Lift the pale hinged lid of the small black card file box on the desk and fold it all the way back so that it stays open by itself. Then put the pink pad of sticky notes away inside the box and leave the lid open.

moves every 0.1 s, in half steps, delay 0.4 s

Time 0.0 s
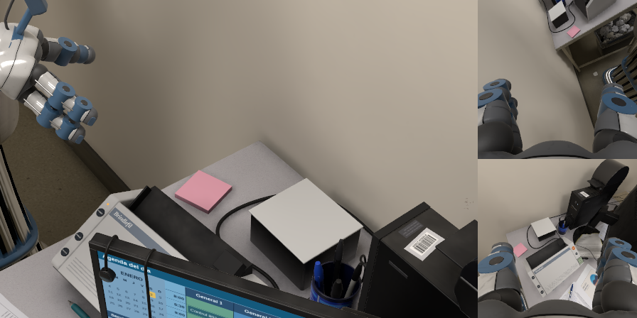C543 R455643430583555507511497401115t500428616i515570617m485570617e398546463 L422653599559566453419544460114t500572616i515429617m485429617e349557600

hold
R508510503503502503500t500505500i500494500m500494500
R521524507506506506500t500511500i500488500m500488500
R539544512510512507500t500511500i500489500m500489500
R555562516514518512500t500510499i500490499m500490499
R566574519518520516500t500510499i500490499m500490499
R569578522521522516500t500502500i500499500m500499500
R569580522521522516500t500511501i500491501m500491501
R569578522518522516500t500504500i500497500m500497500
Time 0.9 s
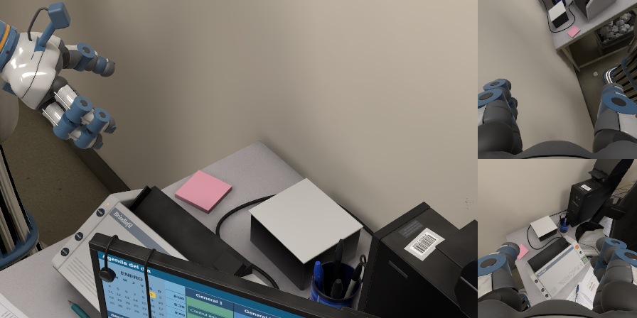C543 R463652433580560504502504400096t500440616i515558618m485558618e404549458 L422653599559566453419544460114t500572616i515429617m485429617e349557600

R569578522518524516500t500506500i500495500m500495500
R569578522520524517500t500514498i500488499m500488499
R569578522520522517500t500502500i500498500m500498500
R570578521520522514500t500496500i500502500m500502500
R570578521520524514500e565568492
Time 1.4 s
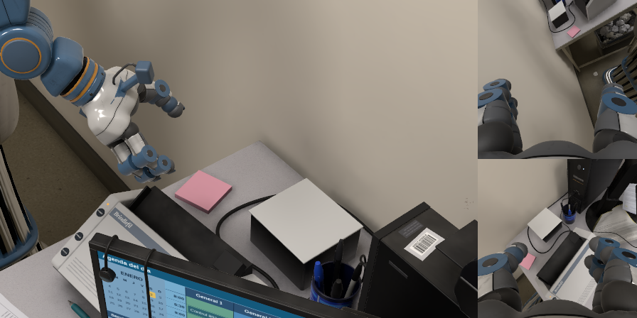C543 R482674439570571501480522405079t500449616i515550618m485550618e425562450 L422653599559566453419544460114t500572616i515429617m485429617e349557600

R569578522520524517500e561570497
R568578521520522517500e561572508
R569578522520520514500e559576512
R568576521520520514500e551580506
R566572519517520514500e537582495
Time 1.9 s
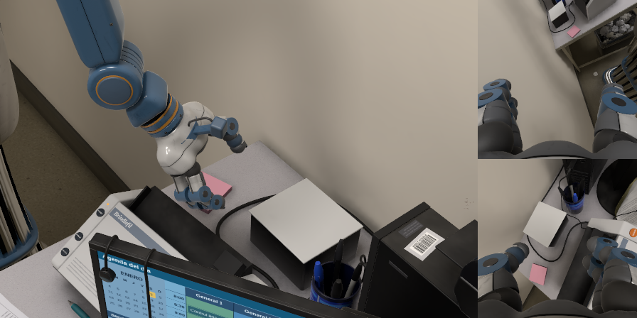C543 R502696445558581502455534417078t500449616i515549618m485549618e444579448 L423653599559566453419544460114t500572616i515429617m485429617e349557600

R552560513514518512500
R537542509511514509500
R521522505
R508508503501502501500
hold
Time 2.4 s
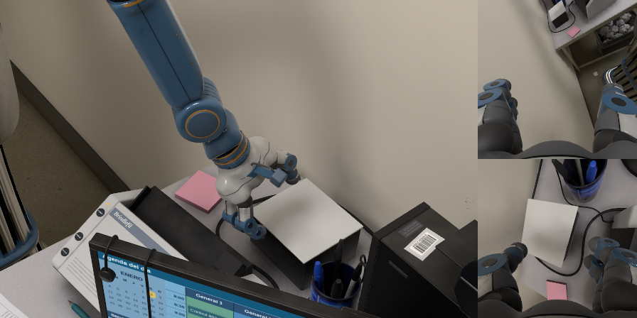C543 R520717451547588506436539434079t500448616i515550618m485550618e456601448 L423653599559566453419544460114t500572616i515429617m485429617e349557600

hold
R499502499
R500518500
R501538501
R507546504
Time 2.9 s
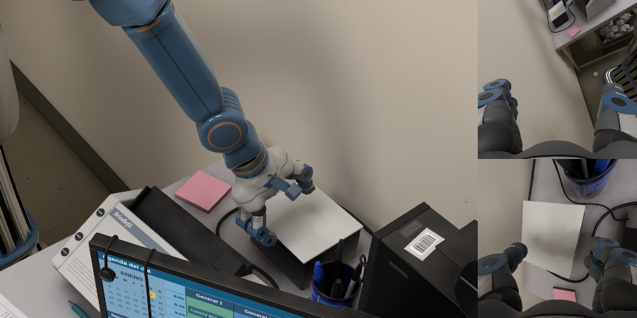C543 R523720452545589507433539437079t500448616i515550618m485550618e457606447 L423653599559566453419544460114t500572616i515429617m485429617e349557600

R514544509
R520526514
R525508520
R529498524
R532498524
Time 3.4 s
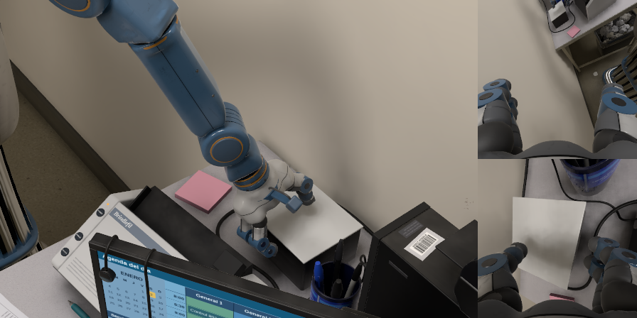C543 R524729453545589507433539437079t500448616i515550618m485550618e459614448 L423653599559566453419544460114t500572616i515429617m485429617e349557600

R532498524
R531498523
R531498523
R531496523
R528490523500498500500
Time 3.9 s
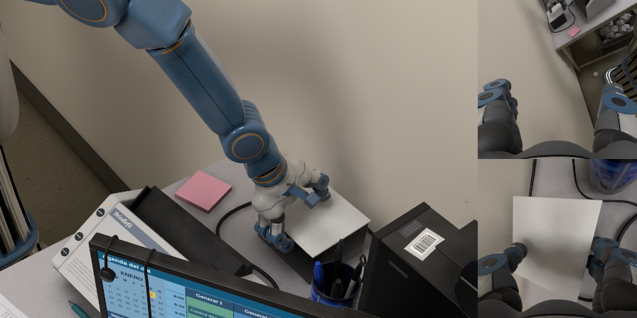C543 R532730459545589507433539437080t500448616i515550618m485550618e462619453 L423653599559566453419544460114t500572616i515429617m485429617e349557600

R525486520500496500500
R525486520501496499500
R527488522i500499500m500498500
R531492523500498497500
R532492524i501493500m501493500
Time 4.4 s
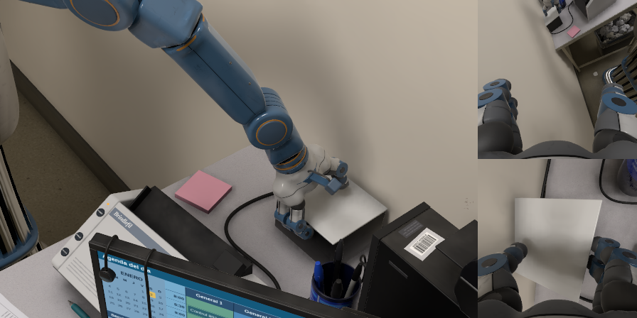C543 R540728465545589508434539436081t500448616i515552618m485552617e464622456 L423653599559566453419544460114t500572616i515429617m485429617e349557600

R529494522i502488501m502488501
Ri503484502m503484502
Ri504480502m504480502
Ri504477502m504478502
Ri504475502m504475502
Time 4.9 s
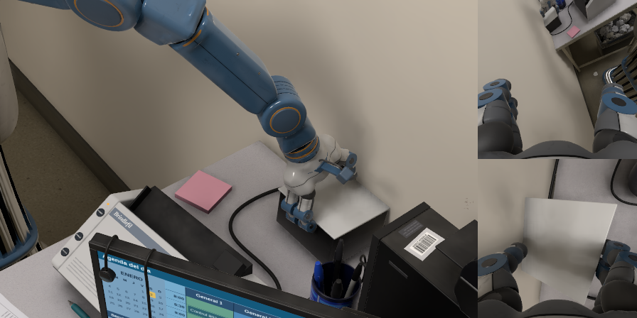C543 R543727467543590507433537435093t500448616i513563615m483563615e465624458 L422653599559565453420544460114t500572616i515429617m485429617e349557600

Ri505474502m504474502
Ri505472501m505472501
Ri505471501m505471501
Ri505470500m505470500
Ri505470499m505470500
R529492524500496486500i505470498m505470498
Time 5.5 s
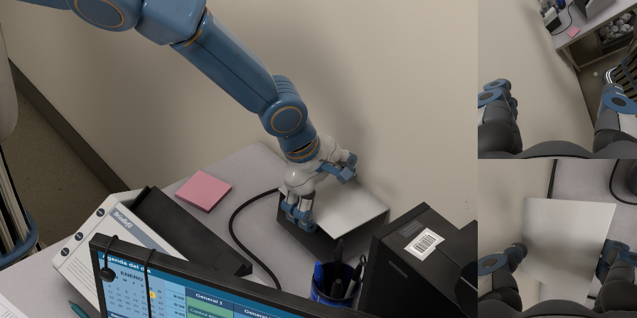C543 R542727467542591506432536436089t500448616i514560616m483560615e465624459 L422653598559565453420544460114t500572616i515429617m485429617e349557600

R529492527495494483500i505469498m505469498
R531494529493494482500i505469497m505469498
R531492529493494479500m505469497
R531492529493494479500i505469496m505469497
R534492529493494479500
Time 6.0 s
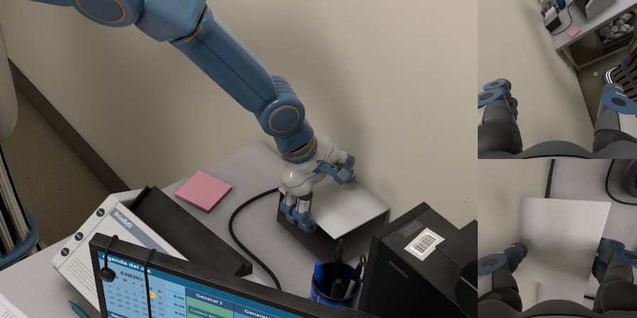C543 R541727467543590503433534434085t500448616i515555617m484555616e466622462 L422653598559565453420544460114t500572616i515429617m485429617e349557600

R532492530493494479500i504470495
R535490530492494477500m504471497
R535490530490494479500i503471494
R535488530490494479500m503473498e502522591
R535490530492492477500m502473498e496526588
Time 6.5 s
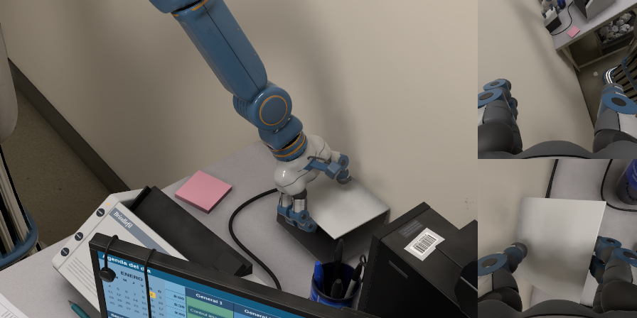C543 R540728467550586494436533431080t500448616i516551618m486551616e469619477 L422653598559565453420544460114t500572616i515429617m485429617e349557600

R536488532492492477500i502473494m502474499e492532586
R535490533490492479500i502474494m502475499e489536580
R535490533490492479500m501476499e485540576 Le500502500
R535490533490494479500m501476499e481546578
R535492533490492479500i502476494m501476499e476556576
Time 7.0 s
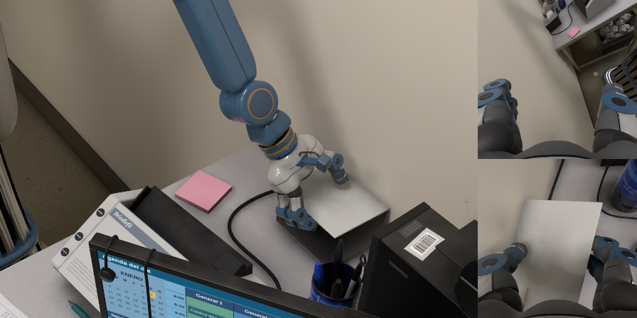C543 R539729467558580485439531427078t500448616i516549618m486548616e468623497 L422653598559565453420544460114t500572616i515429617m485429617e349557600

R535496530492492480500i501477494m502477499e466574580
R535494530492492480500e456588581
R532494530490490481500i500480495m504477498e451592570
R534492532493490482500i500481496m505478498e447594554
R535492533497490483500i500482496e461566532
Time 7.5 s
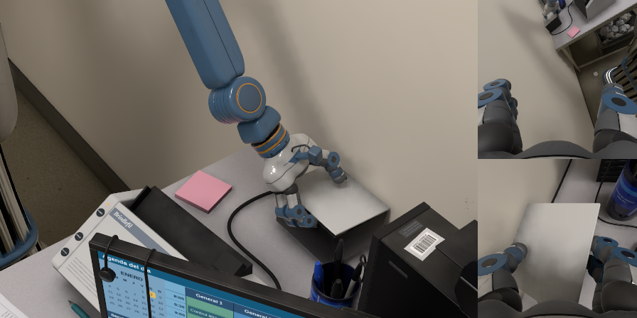C543 R539729467565572476441527424077t500448616i517546617m483549618e463634516 L422653598559565453420544460114t500572616i515429617m485429617e349557600

Ri500483497e483534511
Rm506477498
Ri499483498m507477498
hold
Ri499483498m508476498
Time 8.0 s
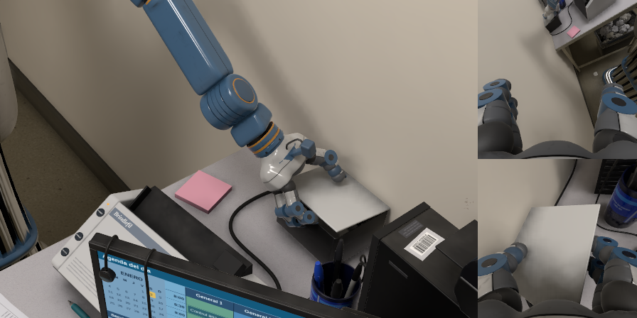C543 R539728468570565470443525422079t500448616i517547617m481551618e454650527 L422653598559565453420544460114t500572616i515429617m485429617e349557600

R532494527504490493500t500497500i499486500m508478499
R529494527507484493500t500493500i498492502m509483501
R524494524509478494500i498493502m509483501e493522498
R515494521509468494500i498493501m510482501e489536497
R507494516510462496500i498493501m510481501e494532489
R503496511511464497500i497493501m511481501e530472465
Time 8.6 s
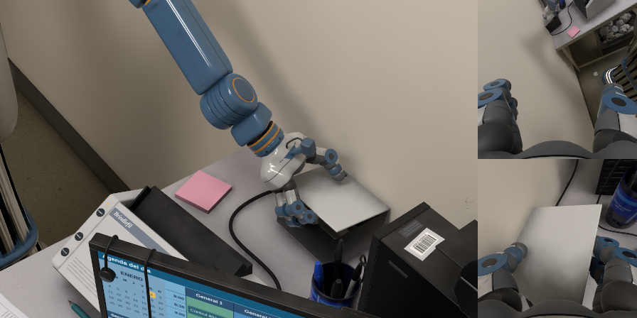C543 R539728469570565471444525421082t500447616i516549617m482554617e454650528 L422653598559565453420544460114t500572616i515429617m485429617e349557600

R501496513511466497500m510482500e543448455
R501494513510468496500i496494501m509485500e529476461
R498496513509466497500i496494500e516498468
R491498511507460499500i496494500m506488499e522496456
R487500513503458500500i496494500e522496456
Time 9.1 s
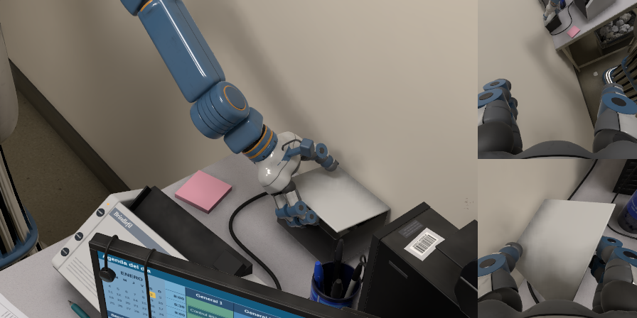C543 R537727470574567491463529412090t500441616i517554618m485554619e457647524 L422653599559565453419544460114t500572616i515429617m485429617e349557600

R484504510497458500500m503491499e516492465
R483506511492460500500i496493501m501494500e513494470
R480506511489460500500i496493501m499496500e513492470
R479506510486462503500m498499500e507496482
R482508507482468504500m498501500
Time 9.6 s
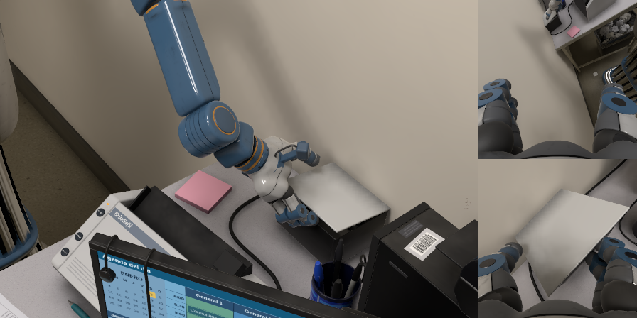C543 R532727470572568514491530405090t500441616i516558618m491550618e461645516 L422653599559566453419544460114t500572616i515429617m485429617e349557600

R484508507477474505500i499492501m498503500
R486508505473478507500m498505499
R489504503477484505500i500495500m499506499
R492504500483490503500i501498500m497506499
R496500499490494501500i501500500m497505500
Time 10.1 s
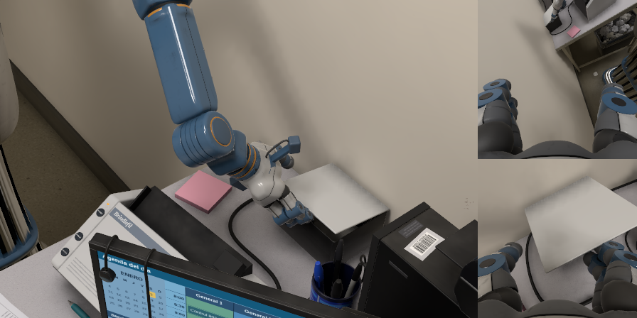C543 R526729471564573524520515403089t500441616i511557618m489549618e462645515 L423653599559566453419544460114t500572616i515429617m485429617e349557600

Ri502502500m497504500
Ri502504500
R500500500i503504500
Ri503504499
Ri503504499
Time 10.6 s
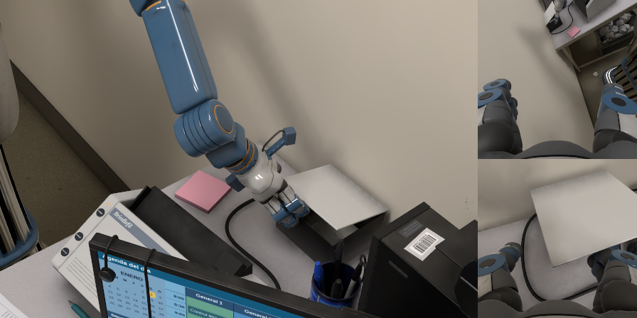C543 R524730472559579519530500405090t500441616i512552618m486556618e460646519 L423653599559566453419544460114t500572616i515429617m485429617e349557600

R500492503i503504499
R503480506
R508476511
R515480516e498490510
R522488520e497498508
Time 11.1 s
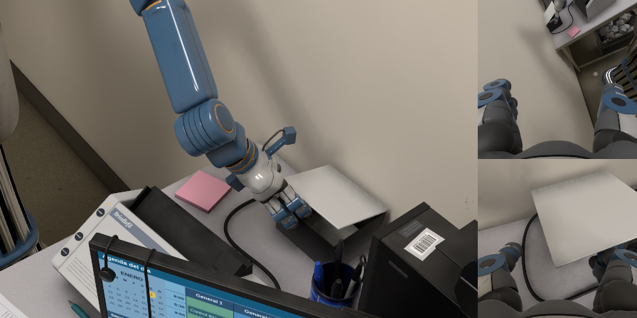C543 R524730472559579519530500405093t500441616i515557617m485558618e460646519 L423653599559566453419544460114t500572616i515429617m485429617e349557600

R531496526
R532508527
R529520524
R520526514i499499501
R510528507
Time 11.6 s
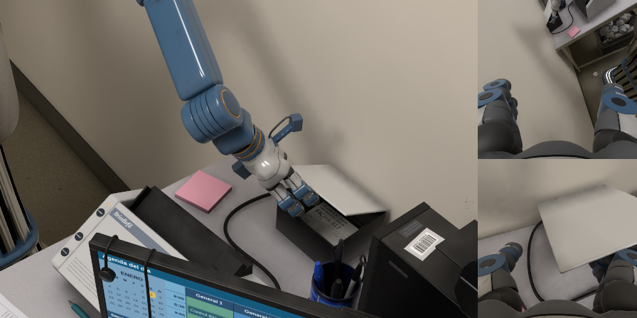C543 R528725476559579519530500405095t500441616i516559617m485558618e459643521 L423653599559566453419544460114t500572616i515429617m485429617e349557600

R499520499
R487510490i499499500
R476502481e496506504
R465500475e496508504
R458500471e497504503
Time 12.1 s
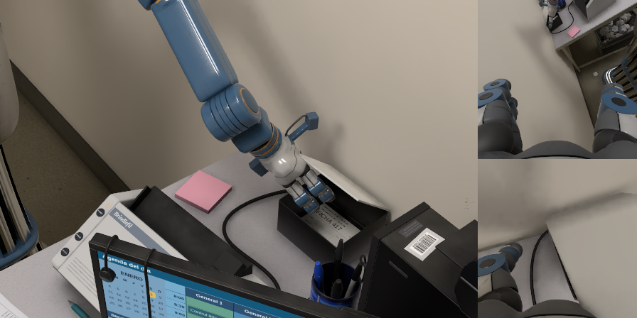C543 R534731481559579519530500405094t500441616i516559618m485558618e459646519 L423653599559566453419544460114t500572616i515429617m485429617e349557600

R457500467e500504497
R458500468e504496493
R462500473e510484487
R476498481e510484487
R490500493
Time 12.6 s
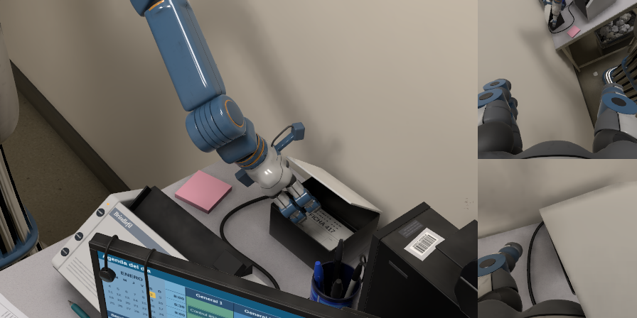C543 R526732475559579519530500405094t500441616i515558618m485558618e459648520 L423653599559566453419544460114t500572616i515429617m485429617e349557600

R499500499
hold
hold
R499486493
R497466486
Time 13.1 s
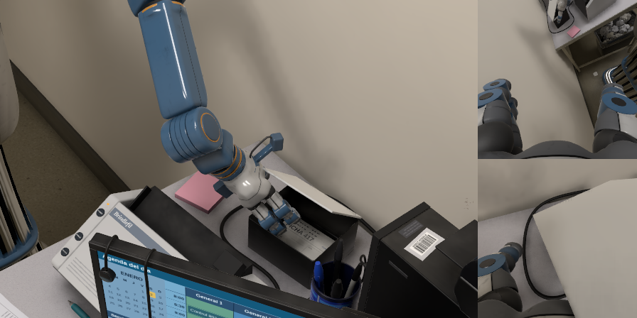C543 R519732470559579519530500405094t500441616i515558618m485558618e460646518 L423653599559566453419544460114t500572616i515429617m485429617e349557600

R500446489
R507432496
R517428512e498452521
R527430524e494454525
R533440537e493458524
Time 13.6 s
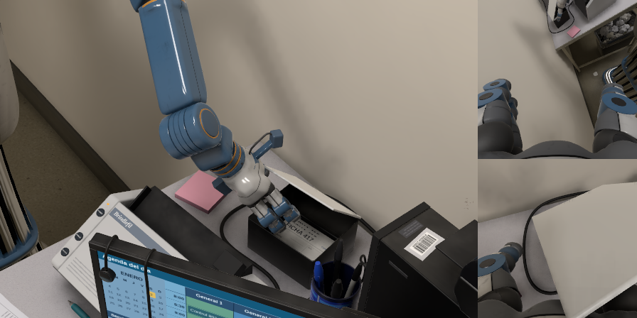C543 R519725468559579519530500405094t500441616i515558618m485558618e461641518 L423653599559566453419544460114t500572616i515429617m485429617e349557600

R543450544e491462523
R545466546e491474520
R540478542e493486515
R532490536i501500500
R525496529
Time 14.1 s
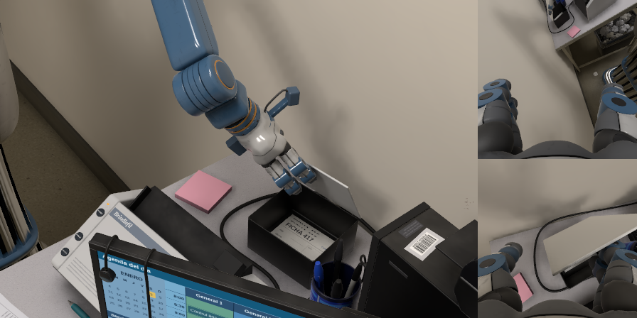C543 R527708475559579519530500405094t500441616i515558617m485558618e460629524 L423653599559566453419544460114t500572616i515429617m485429617e349557600

R515498519500500500500
hold
hold
hold
R489502497503504503500t500503500i500496500m500497500
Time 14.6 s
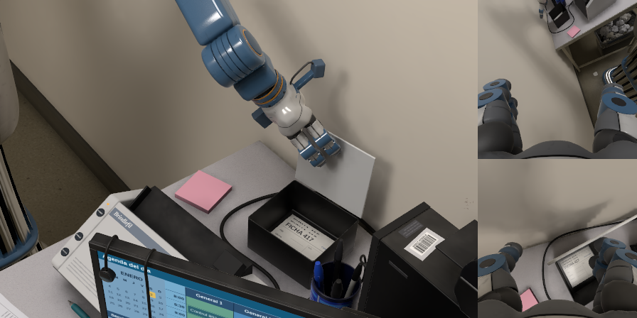C543 R535705484559579518530500405094t500441616i515558617m485558618e459627526 L423653599559566453419544460114t500572616i515429617m485429617e349557600

R475504497504510507500t500502500i500498500m500498500
R462504495506518511500t500510501i500491501m500492501
R451504492507524513500t500501500i500498500m500499500e488484520
R444504491508526517500t500505500i500495500m500495500
R441508491510528519500t500497499i500502499m500501499
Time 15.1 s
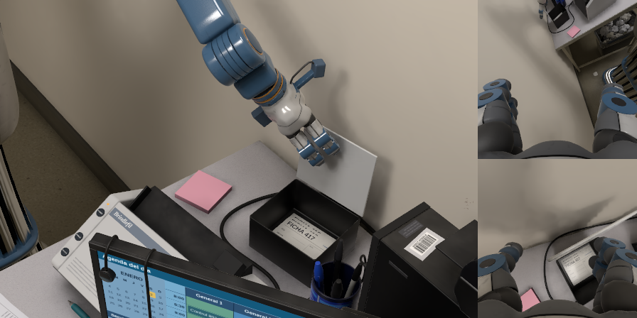C543 R533706484557580518527502404091t500443616i515556617m485556618e458625527 L423653599559566453419544460114t500572616i515429617m485429617e349557600

R442512492510528519500
R445514495507526518500
R449524502505526520500i500501500e491494511
R455532508504526521500e493500510
R459540509501526524500e496506507
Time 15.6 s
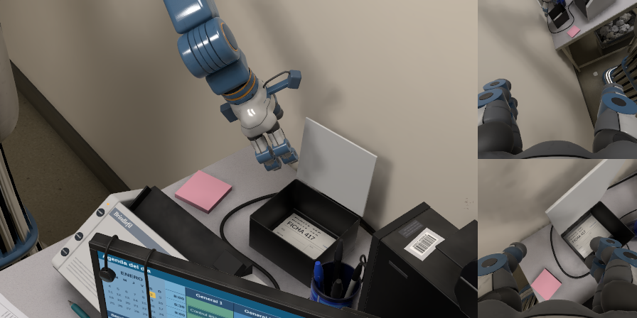C543 R518708482548587511501512401085t500445616i515553617m485553617e456619530 L423653599559566453419544460114t500572616i515429617m485429617e349557600

R464544512501524524500e497510506
R464550515501522524500e499514504
R464548515500524525500e500520503
R466548517501524527500e500524503
R467550515501524524500
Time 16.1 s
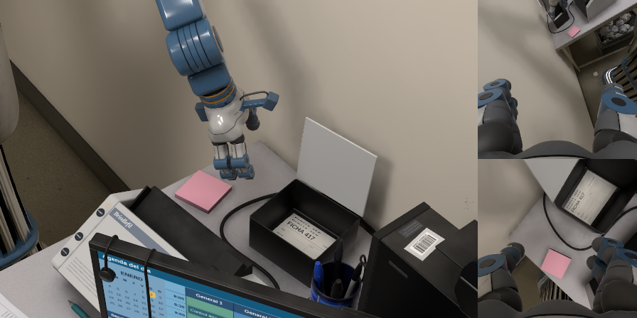C543 R506717484531595504474513404088t500444616i515554617m485554617e454619533 L423653599559566453419544460114t500572616i515429617m485429617e349557600

R469548514500522523500
R470540512501520521500
R476530510501516516500
R484520507501510510500
R493510504500506506500
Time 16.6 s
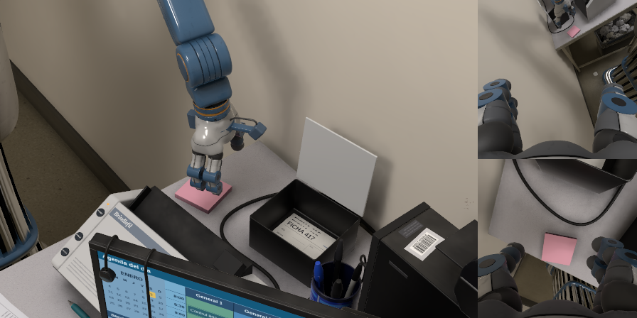C543 R497731488509600500452504413088t500444616i515554617m485554617e455626533 L423653599559566453419544460114t500572616i515429617m485429617e349557600

R497504500500502503500
hold
hold
R500514500
R500530500
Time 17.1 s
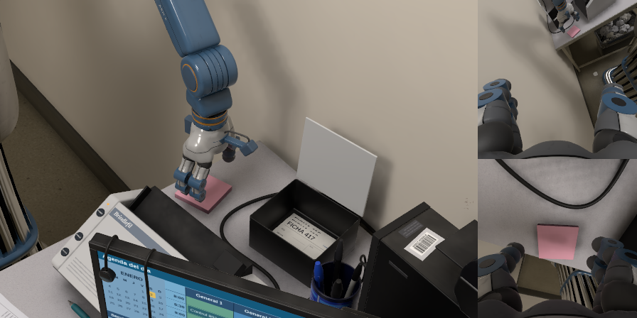C543 R493736490500600500444500417088t500444616i515554617m485554617e455630532 L423653599559566453419544460114t500572616i515429617m485429617e349557600

R501544499e502538493
R501546499e502542490
R500538500e502532490
R500526500e502520493
hold
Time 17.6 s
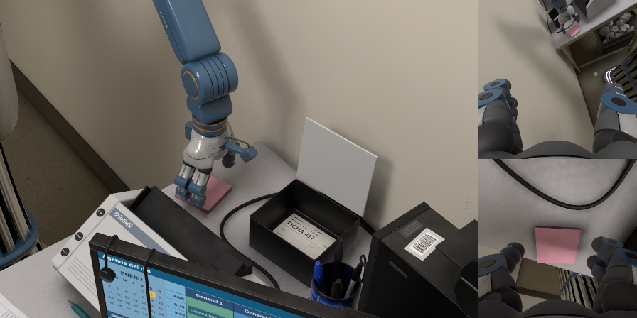C543 R494742490500600500444500417088t500444616i515554617m485554617e456634531 L423653599559566453419544460114t500572616i515429617m485429617e349557600

R497504500
hold
hold
Rt500503500i500496500m500496500
Rt500508500i500491500m500491500
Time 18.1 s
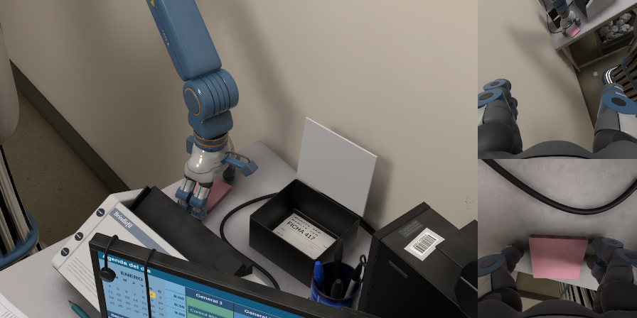C543 R493748490500600499444499417088t500444616i516554617m485554617e456639530 L422653599559566453419544460114t500572616i515429617m485429617e349557600

R500502500t500512500i500488500m500488500
Rt500502500i500497500m500497500
Rt500507500i500494500m500494500
Rt500511499i500491500m500491500
Rt500513499i500489500m500490500
Rt500512498i500489499m500489499
Rt500512499m500489499
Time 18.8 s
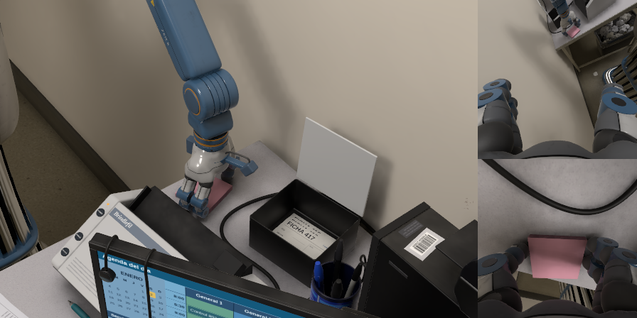C543 R494748490500600500444500417075t500450616i516548617m485547617e456639530 L422653599559566453419544460114t500572616i515429617m485429617e349557600

Ri500489499
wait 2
R500488500501498499500
R501468499500496497500
R509444494499488493500
R510432490497478489500e493448518
R513424487497472486500e491446520
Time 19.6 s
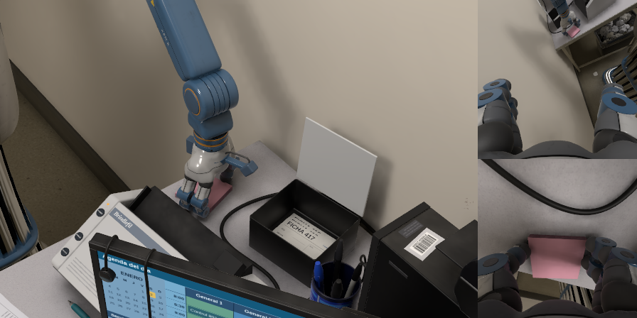C543 R493748490500600500444500417070t500453616i516545617m485545617e456638530 L422653599559566453419544460114t500572616i515429617m485429617e349557600

R519424485496468484500e491448514
R527432479496468484500e497456503
R536442474496468484500e503470494
R546460464496468484500e513486479
R556474457496470484500e523498464
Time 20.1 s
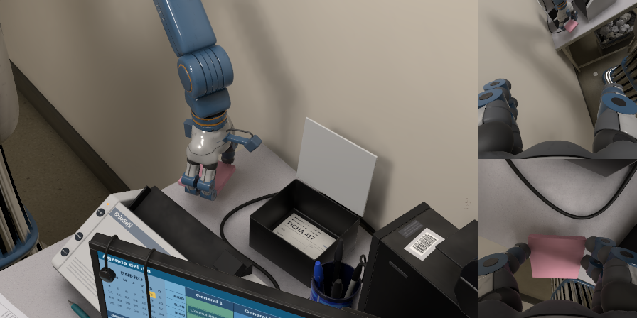C543 R496731487510600499460503408070t500453616i516545617m485545617e454625534 L423653599559566453419544460114t500572616i515429617m485429617e349557600

R563484450497470486500e526514458
R570488446496470484500e530524448
R573496446497472486500e530526442
R576500449499478487500e529528435
R573506454497484491500e523530438
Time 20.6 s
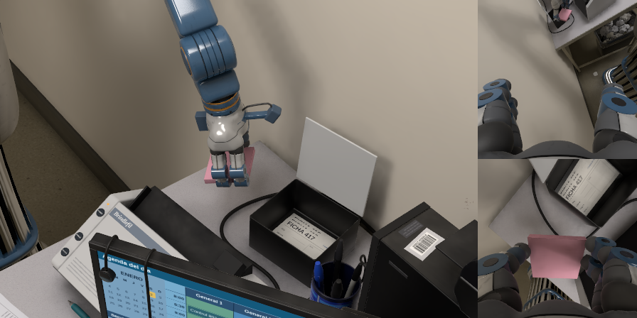C543 R508719478524597500489503401070t500453616i516545617m485545617e458622527 L423653599559566453419544460114t500572616i515429617m485429617e349557600

R567510460497488494500e521534438
R554506470500492494500e515526446
R537504478e508522465
R520502489e505512479
R503502497500500500500
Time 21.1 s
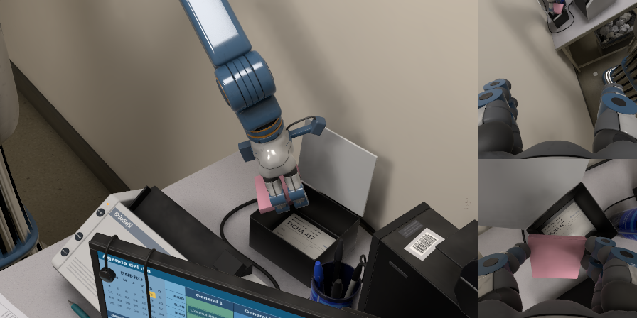C543 R529719465534594504511500401070t500453616i516545617m485545617e466630510 L423653599559566453419544460114t500572616i515429617m485429617e349557600

hold
hold
R501514501
R501532501
R499544501
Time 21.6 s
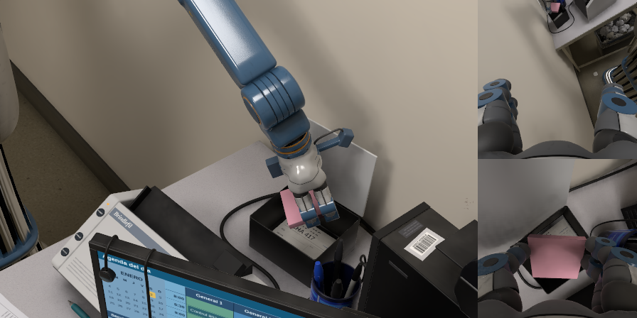C543 R536720461535594505514500401070t500453616i516545617m485545617e467633505 L423653599559566453419544460114t500572616i515429617m485429617e349557600

R499546501
R499548504e494540494
R497546503e494540494
R497542503e496530490
R499538501
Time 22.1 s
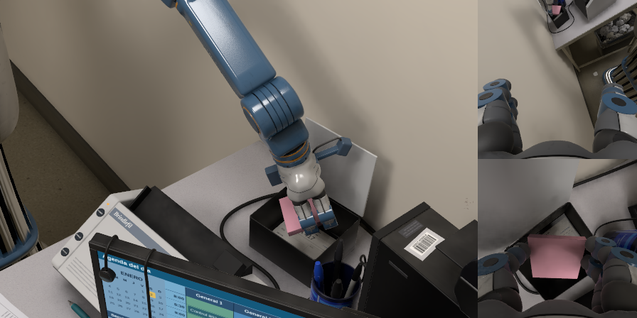C543 R536728461535594505514500401070t500453616i516545617m485545617e467638502 L423653599559566453419544460114t500572616i515429617m485429617e349557600

R499530501
R499520501
R500510500
hold
R500500500
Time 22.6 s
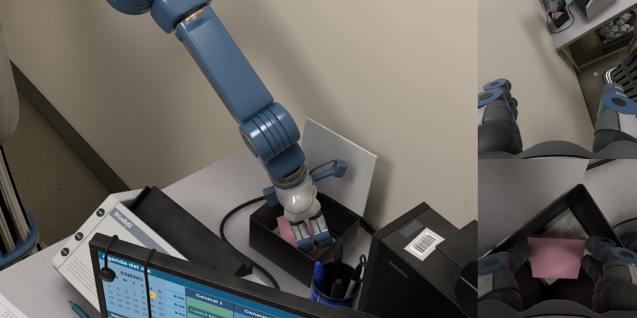C543 R535740462535594505514500401070t500453616i516545617m485545617e466647500 L423653599559566453419544460114t500572616i515429617m485429617e349557600

hold
Rt500509499i500492499m500492499
Rt500503500i500497500m500497500
Rt500499500i500501500m500501500
Rt500499500
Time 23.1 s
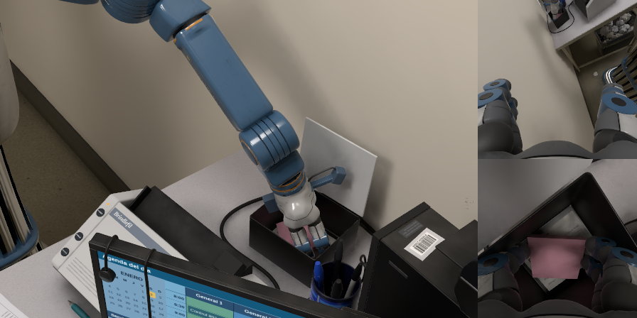C543 R535742462535593505514500401070t500453616i516545617m485545617e465648499 L423653599559566453419544460114t500572616i515429617m485429617e349557600

Rt500498500i500502500m500502500
Rt500496500i500505500m500505500
hold
Rt500498500
hold
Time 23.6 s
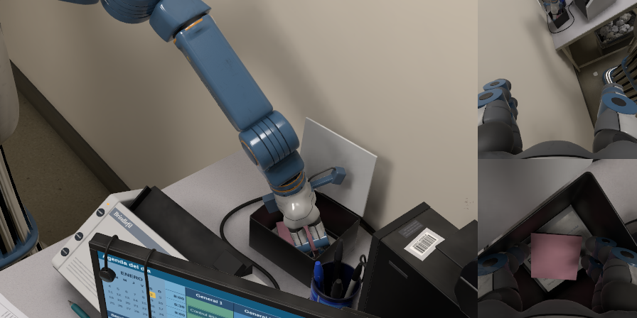C543 R535742462535593505514500401072t500451616i516546617m485546617e465648499 L423653599559566453419544460114t500572616i515429617m485429617e349557600

hold
R499496499
R499482499
R501466499
R501450496
R499438496e504460521
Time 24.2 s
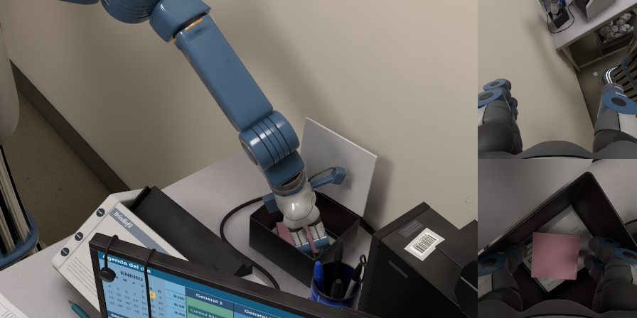C543 R535742462535593505514500401079t500448616i516550617m485550617e465648499 L423653599559566453419544460114t500572616i515429617m485429617e349557600

R493428496
R483422494
R465422492
R449426491e494438540
R445432492
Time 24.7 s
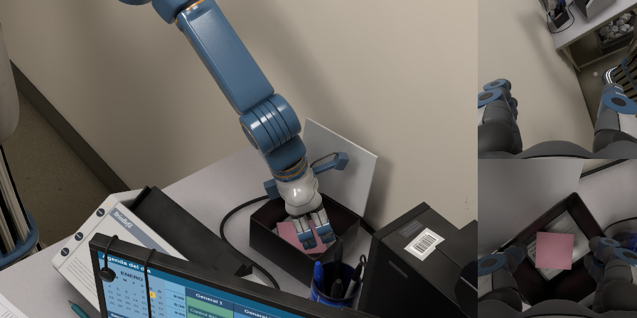C543 R535729461535593505514500401079t500448616i515550617m485550617e467637504 L423653599559566453419544460114t500572616i515429617m485429617e349557600

R452438494
R463454494
R475470497
R487486498
hold
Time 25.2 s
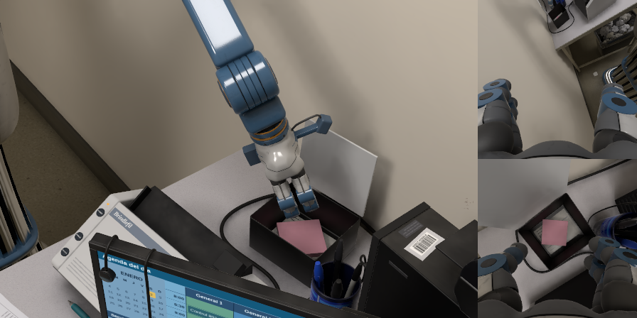C543 R524709460536593505514500401079t500448616i515550617m485550617e465620512 L423653599559566453419544460114t500572616i515429617m485429617e349557600

hold
hold
hold
hold
hold
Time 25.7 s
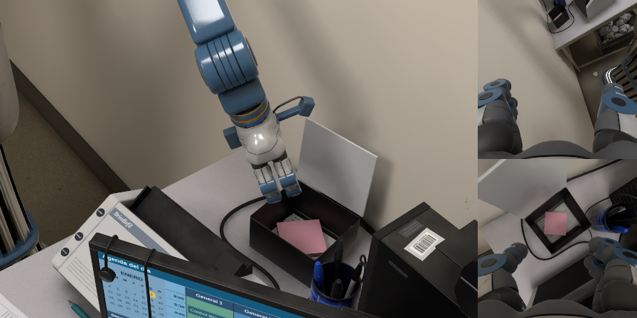C543 R520704459535593505514500401079t500448616i515550617m485550617e464616514 L423653599559566453419544460114t500572616i515429617m485429617e349557600

hold
hold
hold
hold
hold
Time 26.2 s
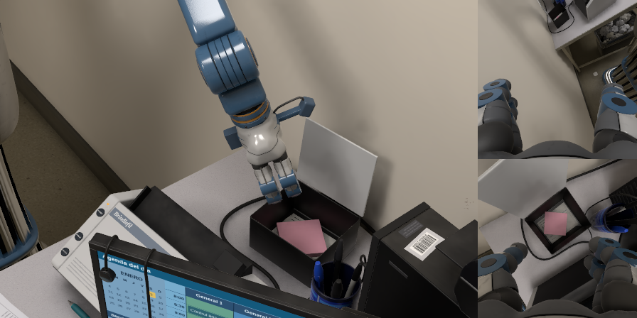C543 R520704459535593505514500401079t500448616i515550617m485550617e464616513 L423653599559566453419544460114t500572616i515429617m485429617e349557600

hold
hold
hold
hold
hold
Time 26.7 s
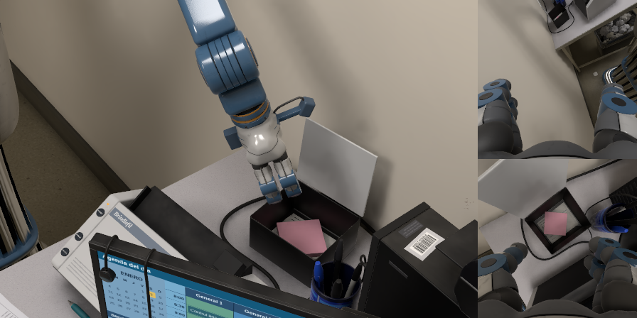C543 R520704459535593505514500401079t500448616i515550617m485550617e464616513 L423653599559566453419544460114t500572616i515429617m485429617e349557600

done
